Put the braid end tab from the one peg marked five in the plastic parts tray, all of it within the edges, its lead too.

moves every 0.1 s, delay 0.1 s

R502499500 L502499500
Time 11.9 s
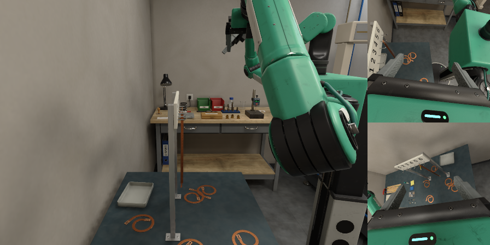C516 R555482544435566462490543590110e617512624 L551489428517564575597500478110e549526328

B500499503
B499495513
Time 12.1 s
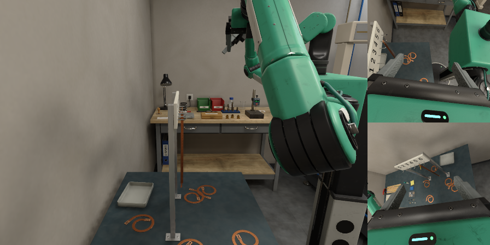C516 R555482544435566462490543590110e617512624 L551489428517564575597500478110e549526329

B497491525
B496486537
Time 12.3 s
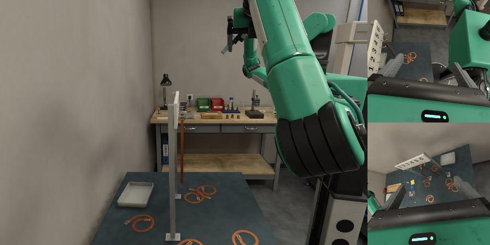C516 R553481543436566460488543589110e615512624 L553489426515564575598500480110e552526328

L503499501 B495482548
B494479559
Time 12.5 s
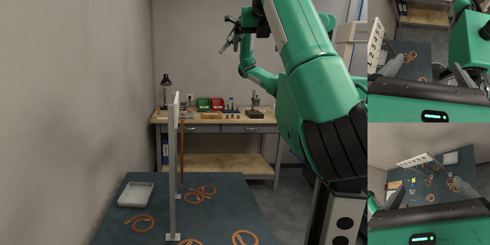C516 R550481540439566456483543589110e608512625 L557489424511564576599500486110e560526326

R501500501 B493476566
B493473572
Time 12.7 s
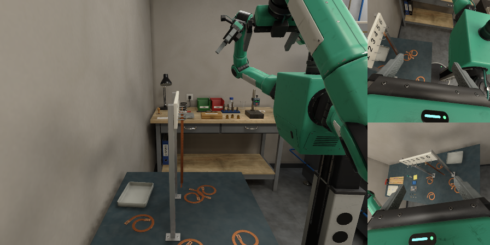C516 R546481536443566451475543587110e596512626 L564489421504564577600500495110e575526323

B493472576
B493472578
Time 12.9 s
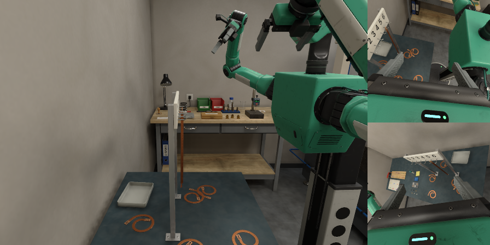C516 R542482530449566445465543583110e582512625 L572489418495564577600500506110e593526322

B493472577
B493473574
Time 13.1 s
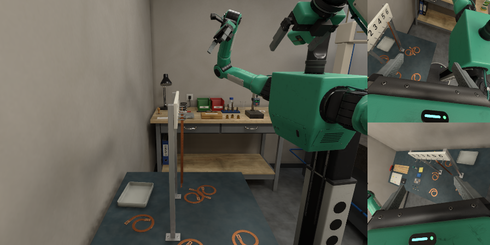C516 R537482524456566439456543579110e567512623 L580489416486564576598500518110e613526323

B493475569
B494477562
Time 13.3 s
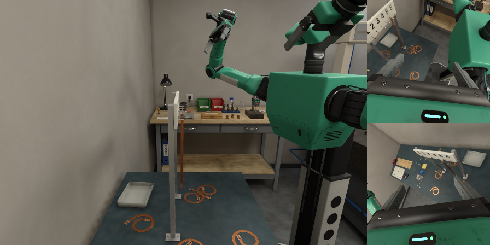C516 R534482517463566435447543573110e552512619 L589489414478564574596500529110e631526326

B495481552
B496485542
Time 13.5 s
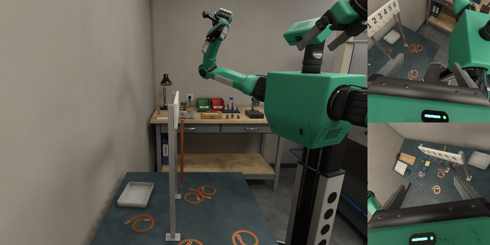C516 R532482512469566431441543568110e540512614 L596489414472564571593500537110e647526331

B497489530
B498493518
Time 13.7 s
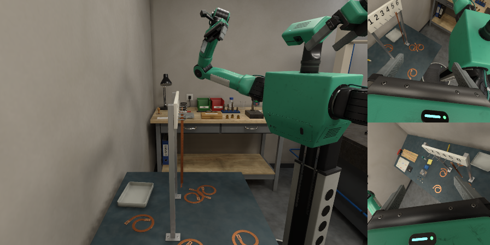C516 R531482508473566430437543564110e530512609 L600489415467564569590500543110e660526336

hold
hold
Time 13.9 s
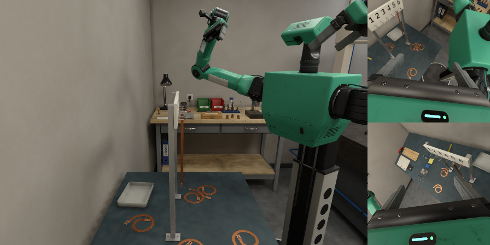C516 R530482507474566429436543564110e529512608 L601489415466564569590500544110e662526336

hold
hold
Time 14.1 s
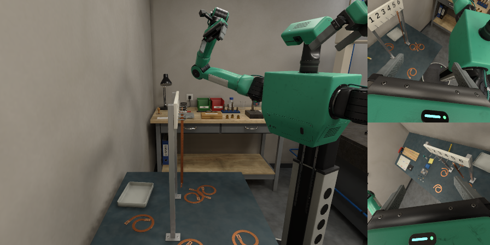C516 R531482507474566429436543564110e528512608 L601489415466564569590500544110e662526336

hold
hold
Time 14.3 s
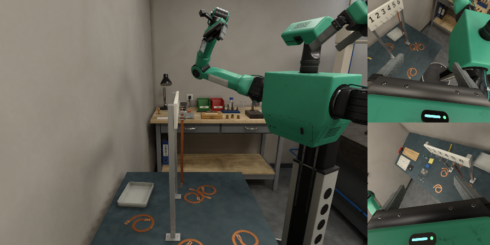C516 R531482507474566429436543564110e528512608 L601489414466564569590500544110e662526336

R501504499501502501497
R501511497502504502489
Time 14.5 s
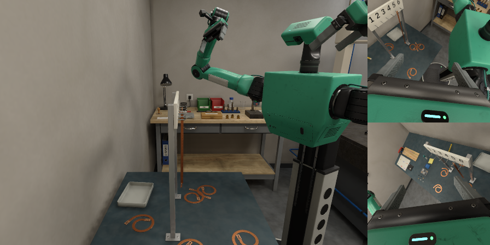C516 R531482507474566429436543564110e529512608 L601489415466564569590500544110e662526336

R501518493503507502500
R501524491504510503490
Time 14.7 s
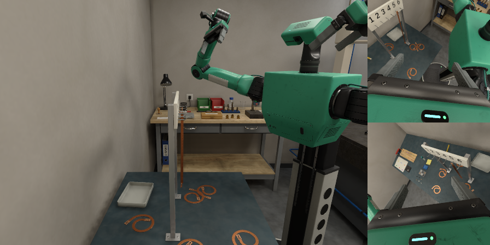C516 R531485506470567432438541567099e528512608 L601489415466564569590500544110e662526336

R499531489506513505500
R497536487507514505490
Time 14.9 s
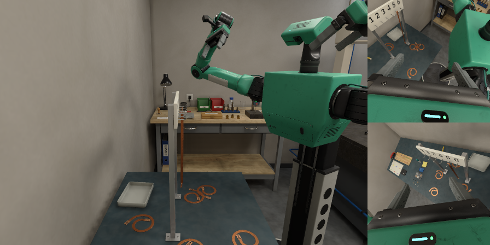C516 R530491504463568437443537573089e528512607 L601489415466564569590500544110e662526336

R494536485507515505500e491490482
R491534484507515505490
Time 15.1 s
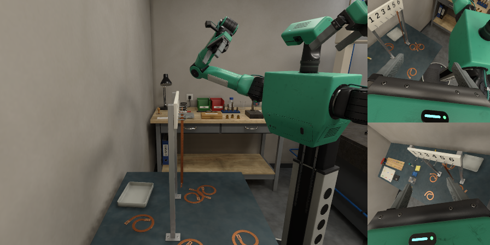C516 R529499500454570445450531581079e526511604 L602489415466564569590500544110e662526336

R487533483507515505500
R483533481507515505490
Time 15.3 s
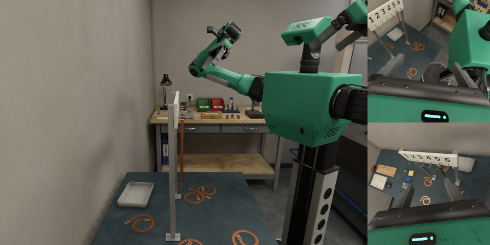C516 R527507497445571455459524588069e524508600 L601489415466564569590500544110e662526336

R480535480507515505500
R480538481507515505491e488489468
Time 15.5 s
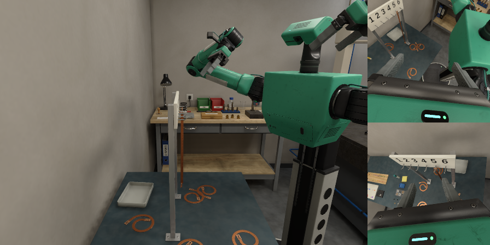C516 R522514492438570465468518593059e520507593 L601489415466564569590500544110e662526336

R482541484506514505500e494484473
R485542488506513505492e497481473
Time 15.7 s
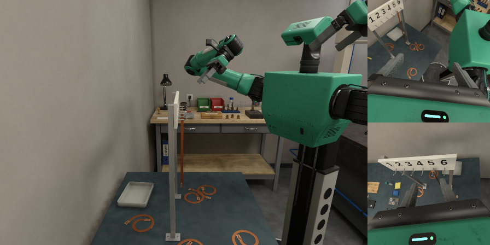C516 R518523488433570476478512597050e517505585 L601489414466564569590500544110e662526336

R488544492506512505500e497482472
R491544497505512504496e499482472
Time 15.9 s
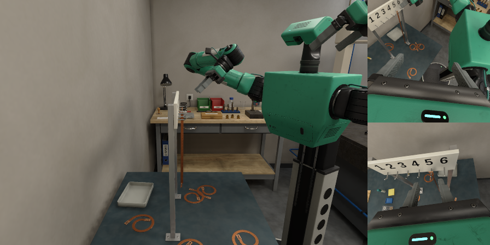C516 R514535485427567488489506599042e516499577 L602489414466564569590500544110e662526336

R496539502504510503500e499486477
R500531506503507503500e501487482
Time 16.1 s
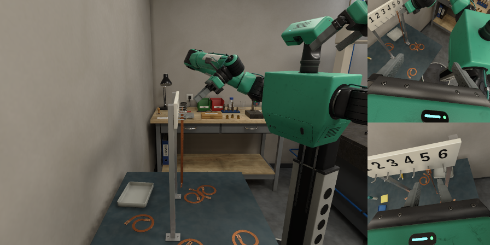C516 R512542485425566495496503600038e516497574 L602489414466564569590500544110e662526336

R502521507502505502500e502488488
R502512506502503501500e502491492
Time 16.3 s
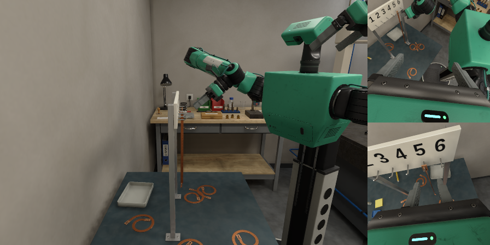C516 R512548486424564500500501600038e516494570 L601489414466564569590500544110e662526336

Re501496496
R501501502500500500497
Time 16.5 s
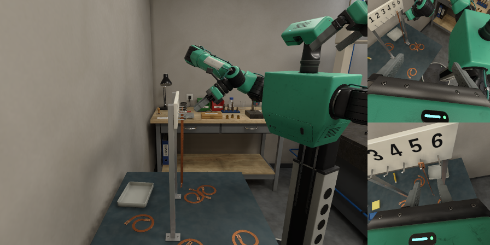C516 R513550486423564502502500600038e517492568 L602489414466564569590500544110e662526336

R500499501499500499497
hold
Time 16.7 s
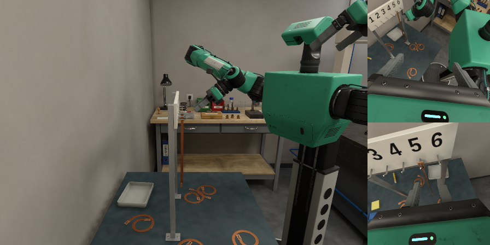C516 R513550486423564502502500600035e517492568 L602489414466564569590500544110e662526336

R501499501500500500500
hold
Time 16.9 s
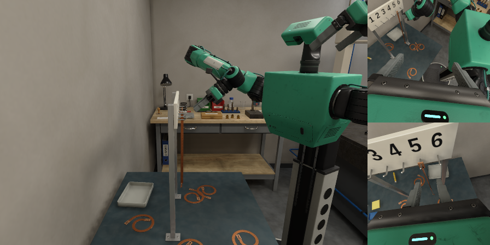C516 R512550486424565502502500600035e517492568 L601489414466564569590500544110e662526336

hold
hold
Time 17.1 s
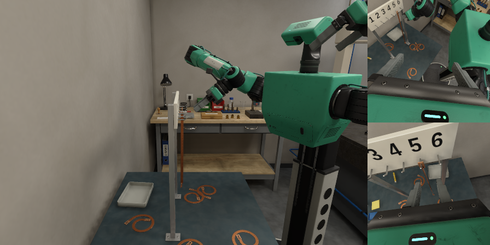C516 R513550486423564502502500600035e517492568 L602489414466564569590500544110e662526336

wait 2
R501499503
hold
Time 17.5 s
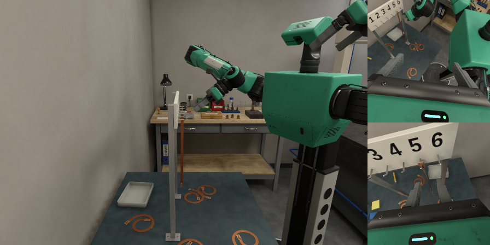C516 R513550486423564502502500600035e517492568 L602489414466564569590500544110e662526336

hold
hold
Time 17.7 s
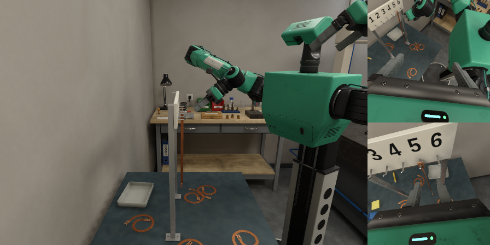C516 R513550487423564502502500600035e517492568 L602489414466564569590500544110e662526336

R494501499
R487502497500499500500
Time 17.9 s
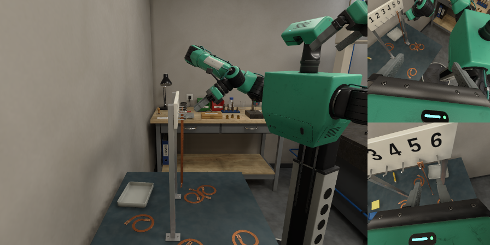C516 R512550487423564502502500600035e517492568 L602489414466564569590500544110e662526336

R481503496500498500500
R478503496500498500500
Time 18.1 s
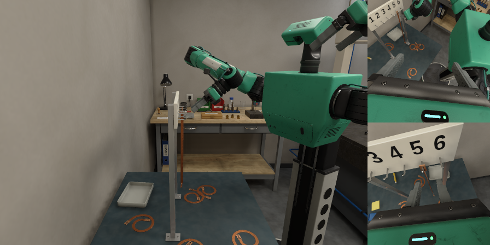C516 R509551485423564501501500600035e517493568 L602489414466564569590500544110e662526336

R479501498
R483500500
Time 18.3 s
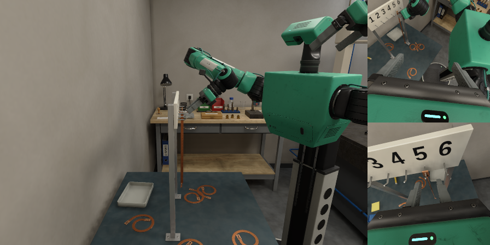C516 R504552484424565500500500600035e516494570 L601489414466564569590500544110e662526336

R487499500500499501500
R490499501
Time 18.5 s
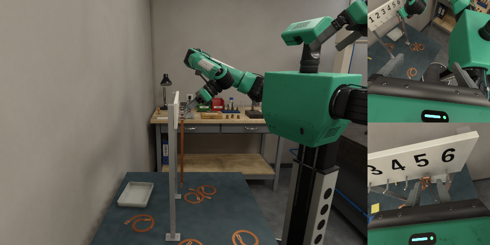C516 R499552484423564500500500600035e516496571 L601489414466564569590500544110e662526336

R495499501
hold
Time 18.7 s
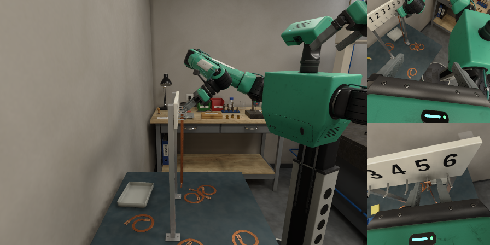C516 R498552484423564500499499600035e516496572 L602489414466564569590500544110e662526336

hold
R501499502499500500495
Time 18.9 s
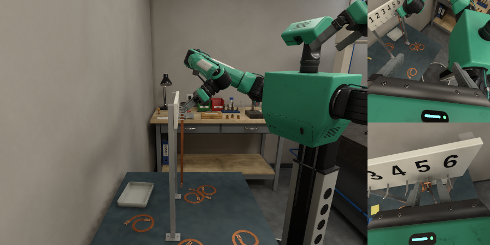C516 R498552484423564500499500600035e516496572 L602489414466564569590500544110e662526336

hold
R501499502500500500495
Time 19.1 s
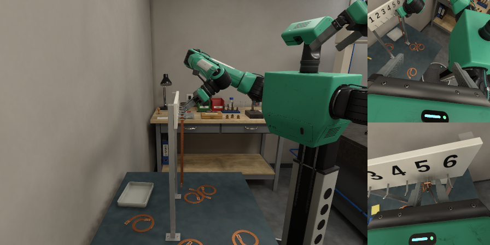C516 R498552484423564499499500600030e516496572 L602489414466564569590500544110e662526336

R501500501
R500500501500500500495
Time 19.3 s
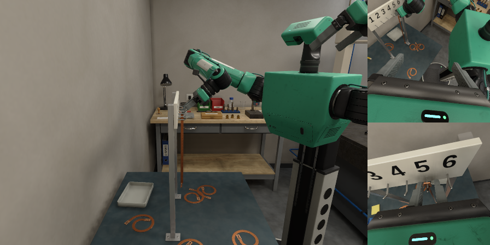C516 R498552484423564499499500600025e516496572 L602489414466564569590500544110e662526336

hold
R501499501500500500495
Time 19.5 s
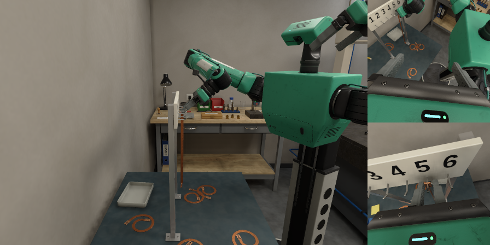C516 R498552484423564499499500600020e516497572 L602489414466564569590500544110e662526336

hold
R501499502500500500495
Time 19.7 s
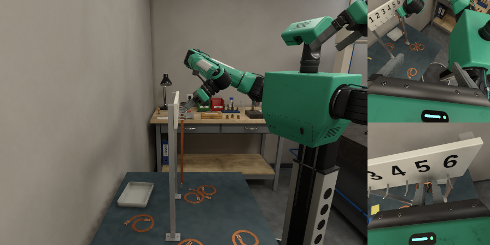C516 R498552484423564499499500600015e516497572 L602489414466564569590500544110e662526336

hold
hold
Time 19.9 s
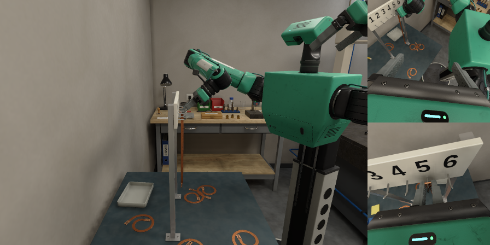C516 R498552484423564499499500600014e516496572 L602489414466564569590500544110e662526336

hold
R501499502500500500496
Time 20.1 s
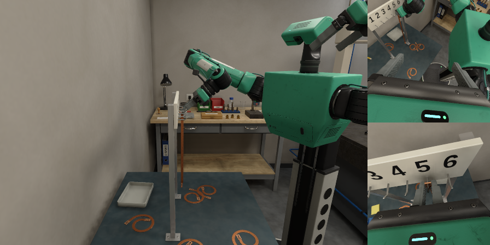C516 R498552484423564499499500600014e516496572 L602489414466564569590500544110e662526336

R501499502500500500505
hold
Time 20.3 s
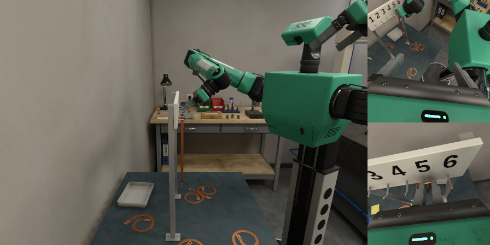C516 R498552484423564499499500600014e516496572 L602489414466564569590500544110e662526336

R501500502500500498500
R503500502500500495500
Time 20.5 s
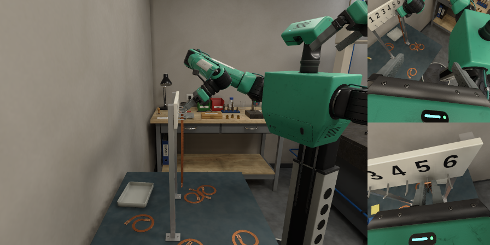C516 R498552484424564499499500600014e516496572 L602489414466564569590500544110e662526336

R504499502500500491500
R506499502500500488500e502499505
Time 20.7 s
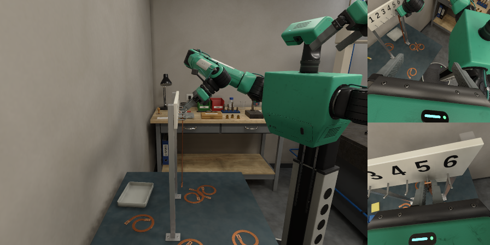C516 R499552484427568499499500600014e516497573 L602489414466564569590500544110e662526336

R506499501499500487500e502499505
R507499502499500486500
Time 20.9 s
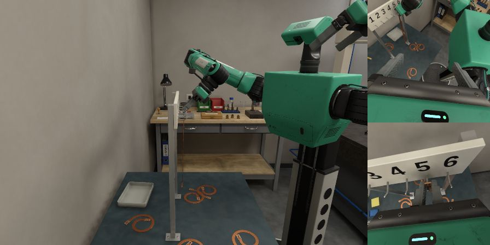C516 R500552484434575500499499600014e517496574 L601489414466564569590500544110e662526336

R507498502500500487500
R506497502500500489500
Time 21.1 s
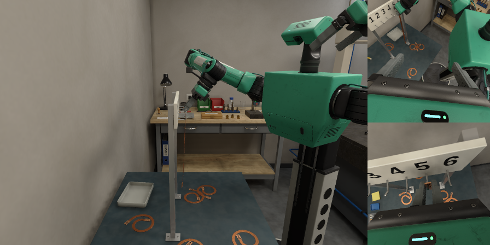C516 R501552484444583500499500600014e517497576 L602489414466564569590500544110e662526336

R507495501500500492500
R508493502
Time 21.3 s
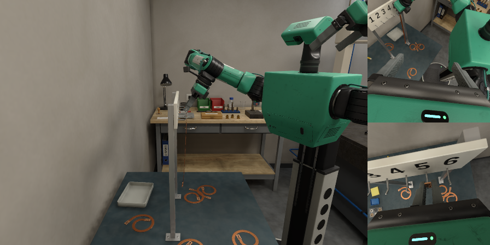C516 R502551484448585500499500600014e517497576 L601489414466564569590500544110e662526336

R508492502500500499500
R509492502
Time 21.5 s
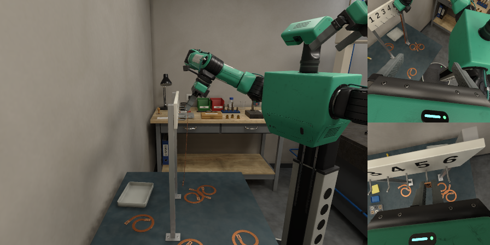C516 R503550484450586500499500600014e517497576 L601489414466564569590500544110e662526336

R512492502
R516493501
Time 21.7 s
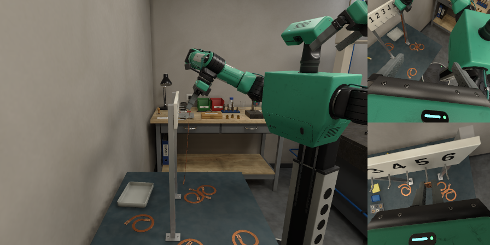C516 R505548484450587500499500600014e518496577 L602489414466564569590500544110e662526336

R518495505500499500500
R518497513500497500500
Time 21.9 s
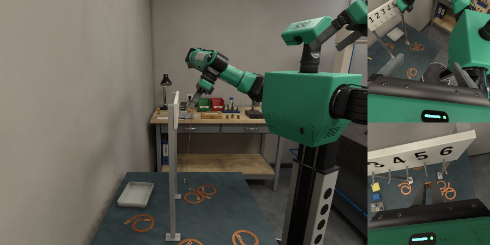C516 R509547484450586500499500600014e518495576 L602489415466564569590500544110e662526336

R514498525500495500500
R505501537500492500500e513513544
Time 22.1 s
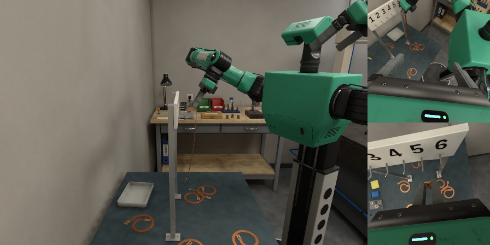C516 R513547487450586498496500600014e519495578 L602489414466564569590500544110e662526336

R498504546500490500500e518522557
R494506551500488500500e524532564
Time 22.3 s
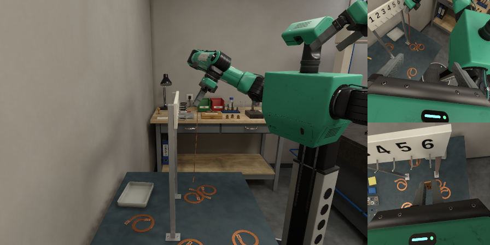C516 R513547496450586495489500599014e521497587 L602489414466564569590500544110e662526336

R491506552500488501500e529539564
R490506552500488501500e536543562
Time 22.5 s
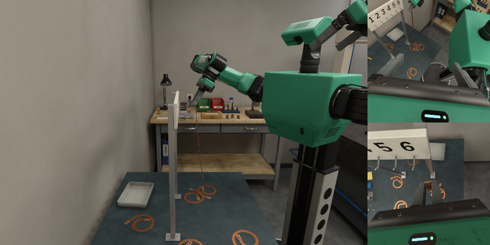C516 R511548507450586490480500598014e527504601 L602489415466564569590500544110e662526336

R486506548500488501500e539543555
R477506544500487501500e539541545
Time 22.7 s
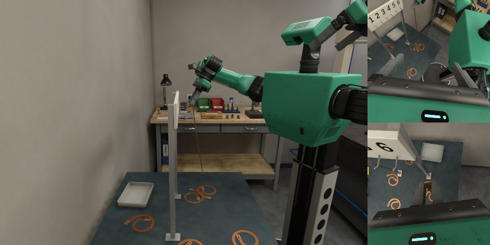C516 R508550517451586485471500596014e534513615 L601489415466564569590500544110e662526336

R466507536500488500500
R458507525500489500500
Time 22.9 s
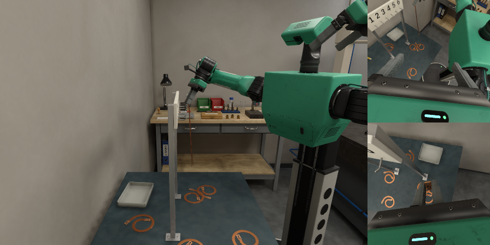C516 R502551526452586480462501593014e543522625 L602489415466564569590500544110e662526336

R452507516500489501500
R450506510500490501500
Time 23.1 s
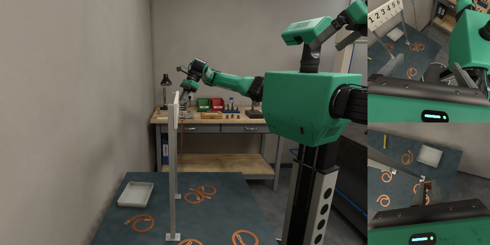C516 R490553532455586475453501588014e548528630 L601489415466564569590500544110e662526336

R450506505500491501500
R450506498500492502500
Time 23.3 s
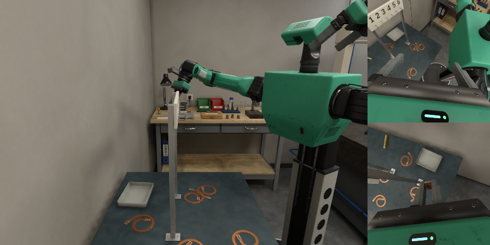C516 R481555533456586473448501586014e548528630 L601489415466564569590500544110e662526336

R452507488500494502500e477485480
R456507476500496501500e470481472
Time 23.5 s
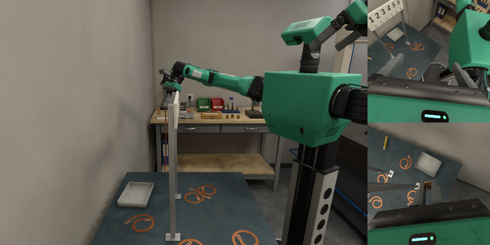C516 R470557532457585470444500583014e545527627 L601489415466564569590500544110e662526336

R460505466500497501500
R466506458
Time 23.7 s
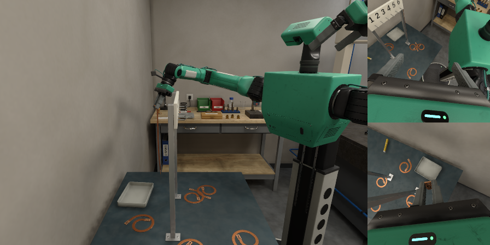C516 R461558527458585469442500581014e539523622 L601489415466564569590500544110e662526336

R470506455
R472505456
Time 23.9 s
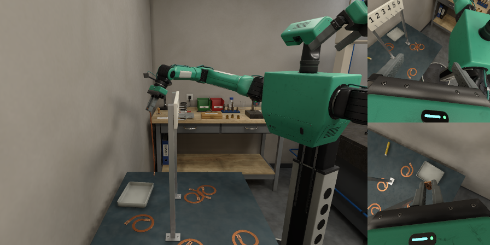C516 R453560518458585469441500581014e532520614 L601489415466564569590500544110e662526336

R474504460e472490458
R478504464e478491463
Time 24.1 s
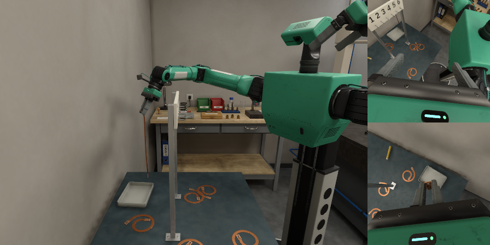C516 R447562509458585469441500581014e525518606 L601489415466564569590500544110e662526336

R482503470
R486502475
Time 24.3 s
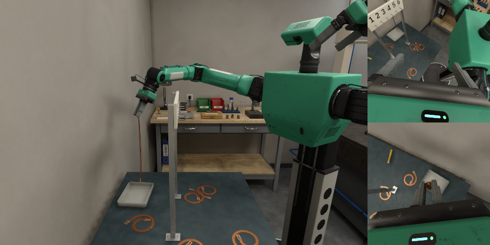C516 R442563503458585469441500581014e521516598 L601489415466564569590500544110e662526336

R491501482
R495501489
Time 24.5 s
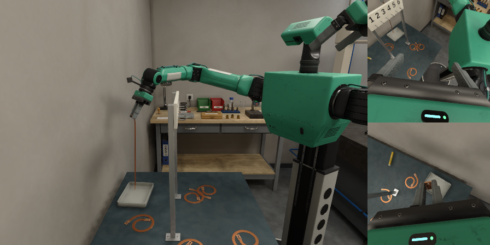C516 R439563498458585469441500581014e517516593 L601489415466564569590500544110e662526336

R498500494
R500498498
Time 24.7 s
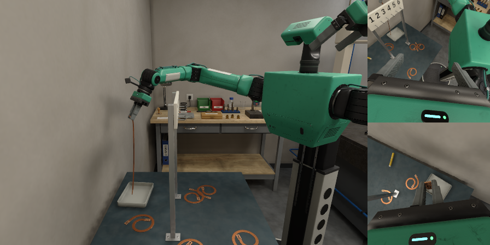C516 R438564496457585469441500581014e516516590 L601489414466564569590500544110e662526336

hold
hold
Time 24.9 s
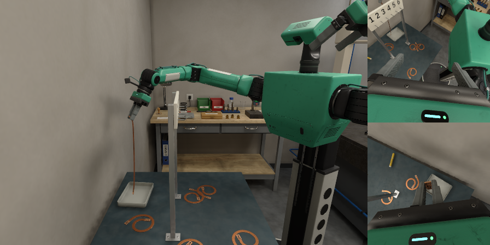C516 R438564495457585469441500581014e516516589 L601489415466564569590500544110e662526336

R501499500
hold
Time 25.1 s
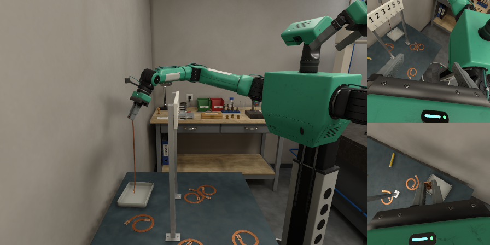C516 R438564495457585469441500581014e516516589 L602489415466564569590500544110e662526336

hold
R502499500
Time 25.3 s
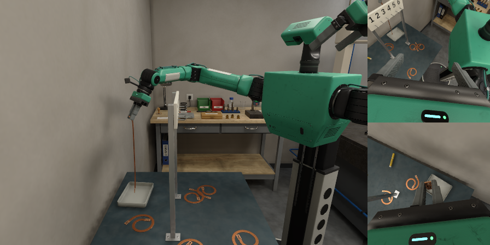C516 R438564495457585469441500581014e516516589 L601489415466564569590500544110e662526336

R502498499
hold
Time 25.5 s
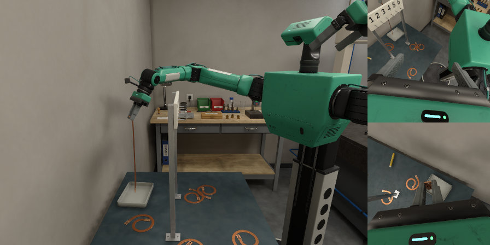C516 R438564495457585469441500581014e516516589 L601489415466564569590500544110e662526336

hold
R501499501
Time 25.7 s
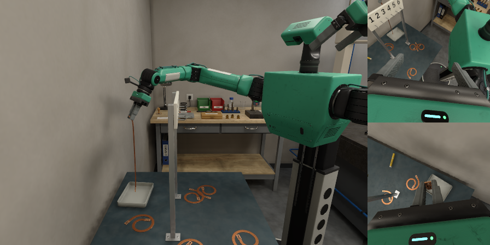C516 R438564495457585469441500581014e516516589 L601489415466564569590500544110e662526336

hold
hold
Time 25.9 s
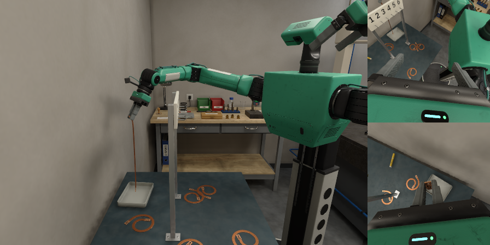C516 R438564495457585469441500581014e516516589 L601489415466564569590500544110e662526336

hold
hold
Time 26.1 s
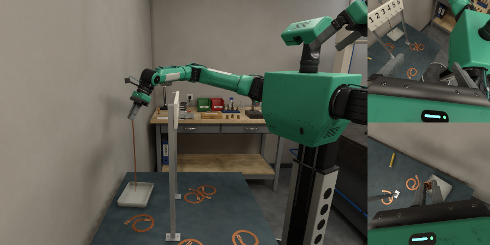C516 R438564495457585469441500581014e516516589 L601489415466564569590500544110e662526336

hold
hold
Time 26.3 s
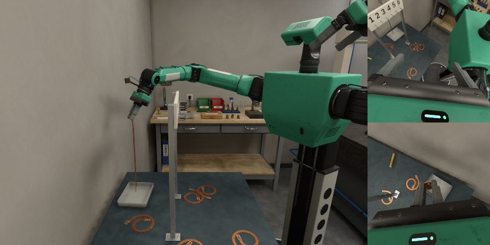C516 R438564495457585469441500581014e516516589 L601489415466564569590500544110e662526336

hold
hold
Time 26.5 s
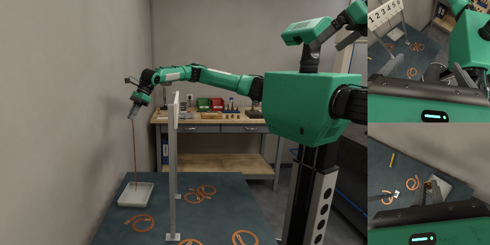C516 R438564495457585469441500581014e516516589 L601489415466564569590500544110e662526336

hold
hold
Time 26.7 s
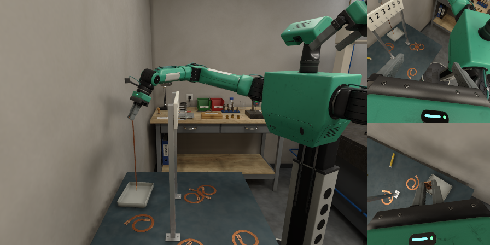C516 R438564495457585469441500581014e516516589 L601489415466564569590500544110e662526336

hold
hold
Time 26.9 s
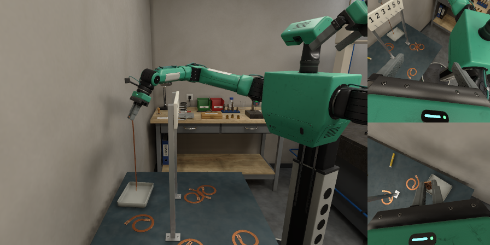C516 R438564495457585469441500581014e516516589 L601489415466564569590500544110e662526336

hold
hold
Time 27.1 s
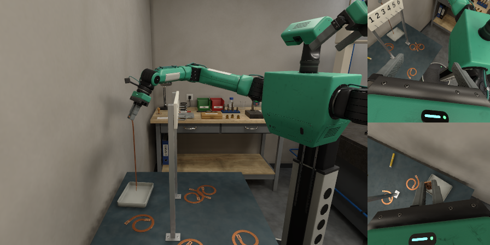C516 R438564495457585469441500581014e516516589 L601489415466564569590500544110e662526336

hold
R502508502
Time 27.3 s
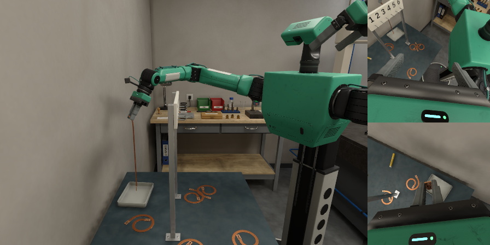C516 R438564495457585469441500581014e516516589 L601489415466564569590500544110e662526336

R502519505
R503529511500500499500
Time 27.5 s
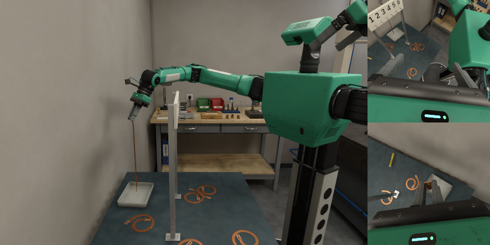C516 R438566495457585469441500581014e516516589 L602489414466564569590500544110e662526336

R504534517e502512509
R506535524501499499500e505512514
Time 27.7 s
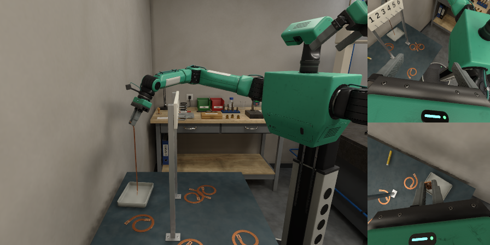C516 R438573498458585469441500581014e516519591 L601489414466564569590500544110e662526336

R507534530e508514519
R504533533500500499500e508514518
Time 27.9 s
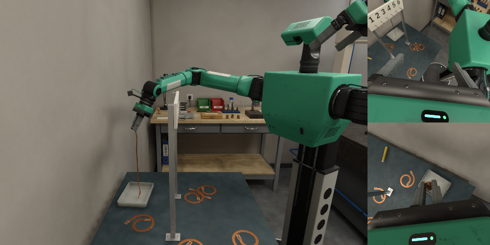C516 R439581503459586470440500580014e517522594 L601489415466564569590500544110e662526336

R499533532e507514515
R489533525e501513504
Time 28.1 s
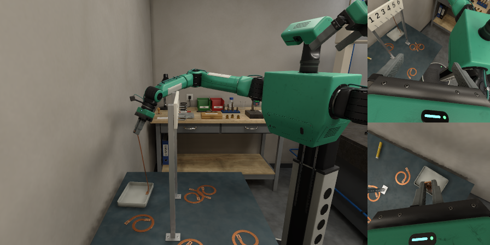C516 R439590512459586469440501580014e520526600 L602489415466564569590500544110e663526336

R480534517
R475534501
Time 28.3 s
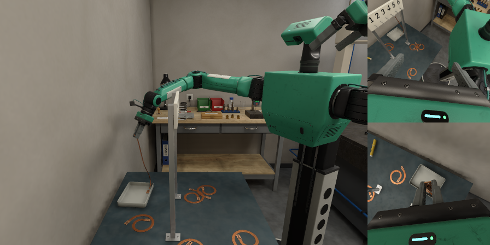C516 R436596515459586469441501580014e520527601 L602489415466564569590500544110e663526336

R476533487
R481532477
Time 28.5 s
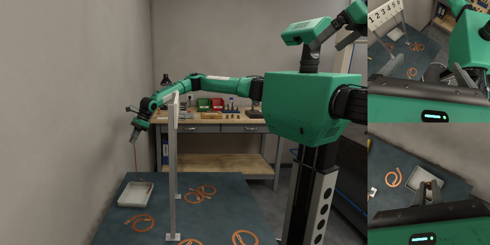C516 R431603515460586469440501580014e518531597 L601489415466564569590500544110e662526336

R486532472
R492532469e485515463
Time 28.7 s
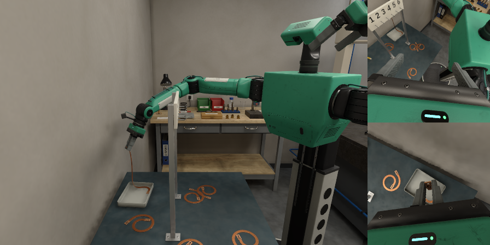C516 R426611509460586469440501580014e514534590 L601489415466564569590500544110e662526336

R497532468e487514463
R502532467
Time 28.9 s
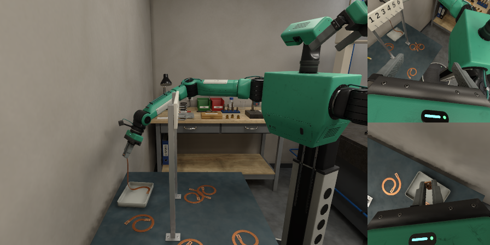C516 R425618503460586469441501580014e511537583 L601489415466564569590500544110e662526336

R508532469
R515533472501500500500
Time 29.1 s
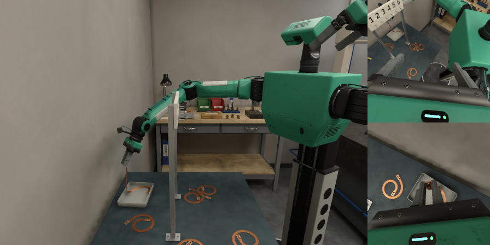C516 R425625496460586469441501580014e509540576 L601489415466564569590500544110e663526336

R521533477
R527532487501500499500e499511489
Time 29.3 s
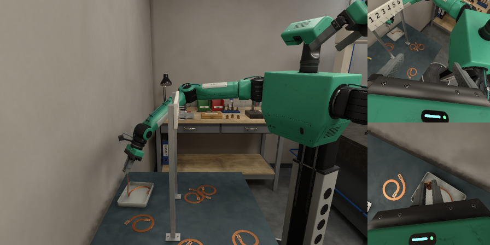C516 R429633490460587470440500580014e508544571 L601489414466564569590500544110e663526336

R530532499e500509497
R527532512501500499500e502511505
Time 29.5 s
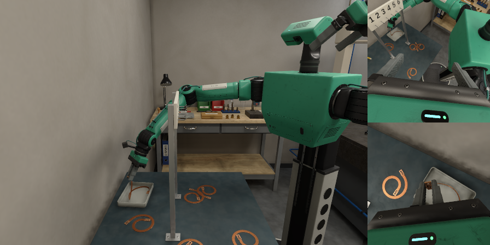C516 R435640488460587471441500580014e507546568 L601489414466564569590500544110e663526336

R523533522501500498500e504512510
R516534529
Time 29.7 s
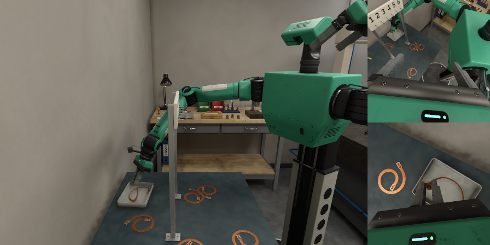C516 R440647491461588472441500580014e508548570 L602489414466564569590500544110e662526336

R508533532500500499500
R500534533501500499500
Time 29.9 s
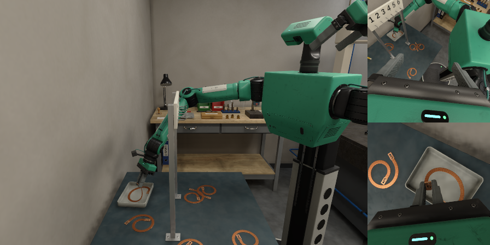C516 R443655497462588472441500580014e509551573 L602489415466564569590500544110e662526336

R493531530
R491523521
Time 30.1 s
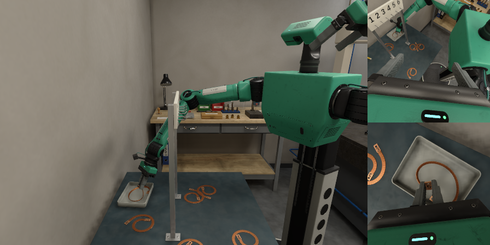C516 R442662504463589472441500580014e510554575 L602489415466564569590500544110e663526336

R493513511
R497505504
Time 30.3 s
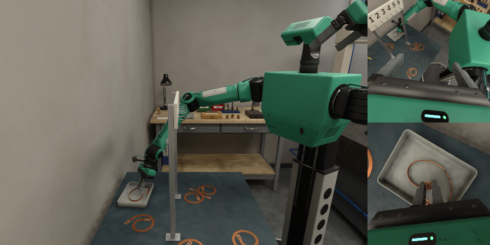C516 R440667507463589472441500580014e511558575 L601489415466564569590500544110e662526336

hold
hold
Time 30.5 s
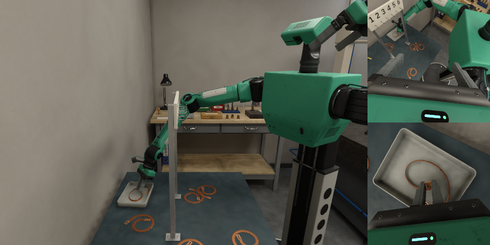C516 R439668508463589473441500580014e511559574 L601489415466564569590500544110e662526336

hold
R501499501500500500526
hold
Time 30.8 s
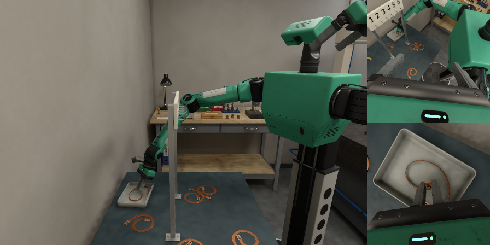C516 R439668508463589473441500580014e511559574 L602489415466564569590500544110e662526336

hold
hold
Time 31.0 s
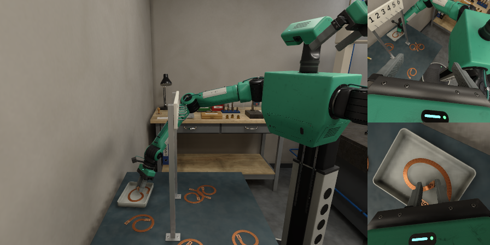C516 R439668508463589473441500580040e511559574 L601489415466564569590500544110e662526336

R501498500
R502492501
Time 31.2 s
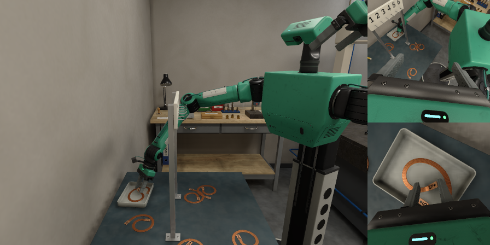C516 R439668508463589473441500580040e511559574 L601489415466564569590500544110e662526336

R504485502500500500503
R508476505e501482514
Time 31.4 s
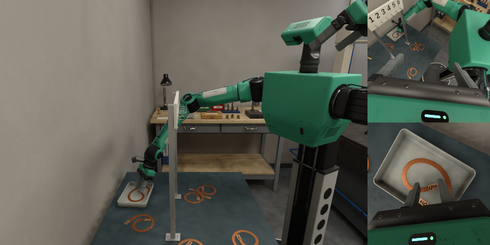C516 R439667508463589473441500580040e511559575 L601489415466564569590500544110e662526336

R511468508500500500512e501477518
R515461511
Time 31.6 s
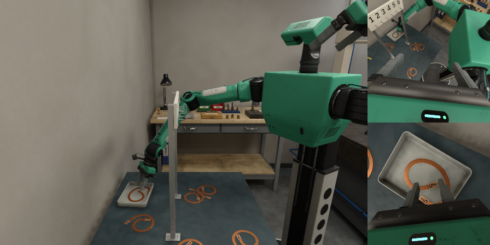C516 R440662509463589473441500580043e511555578 L601489415466564569590500544110e662526336

R520458514500500500514
R523458516
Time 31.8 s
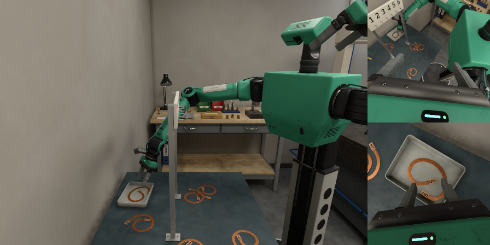C516 R443654511462589473441500581055e512549584 L601489415466564569590500544110e662526336

R523461516500500500508
R520467514
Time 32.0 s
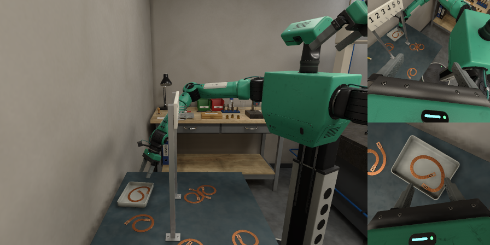C516 R448645515462588473441500581069e515544592 L602489415466564569590500544110e662526336

R516474511500500499503
R511483507
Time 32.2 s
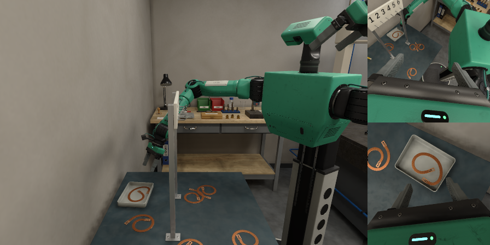C516 R452638518462588473441499581077e519541599 L602489415466564569590500544110e662526336

R507489504
R504494502
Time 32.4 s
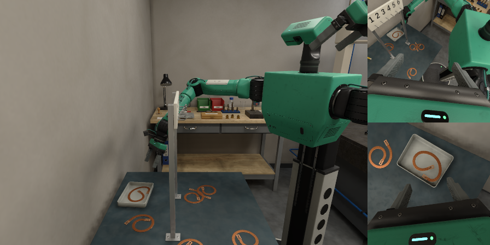C516 R454634519463589473441500581080e521539602 L602489415466564569590500544110e662526336

hold
hold
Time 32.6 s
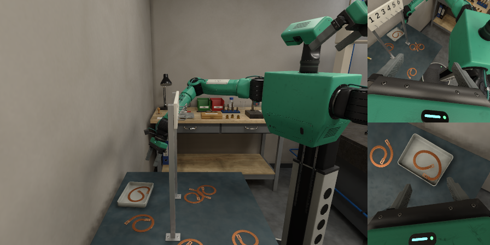C516 R455633520463589473441500581080e521539603 L601489415466564569590500544110e662526336

hold
hold
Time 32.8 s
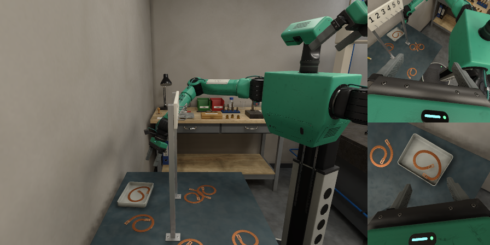C516 R455633520463589473441500581080e522539603 L601489415466564569590500544110e662526336

hold
hold
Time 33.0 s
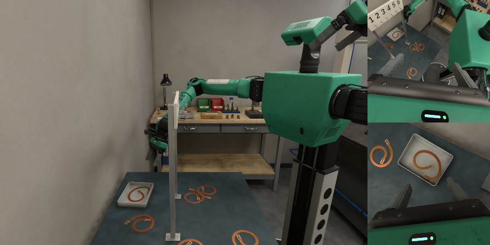C516 R455633520463589473441500581080e522539603 L601489415466564569590500544110e662526336

hold
hold
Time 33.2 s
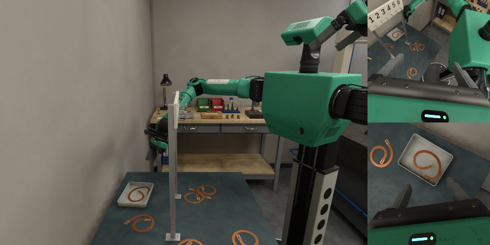C516 R455633520463589473441500581080e521539603 L601489415466564569590500544110e662526336

hold
hold
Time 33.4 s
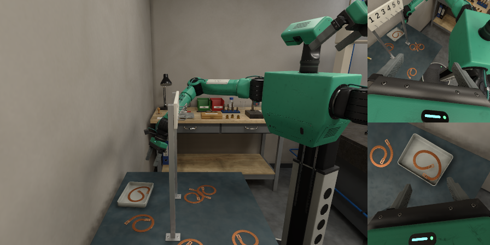C516 R455633520463589473441500581080e521539603 L601489415466564569590500544110e662526336

done
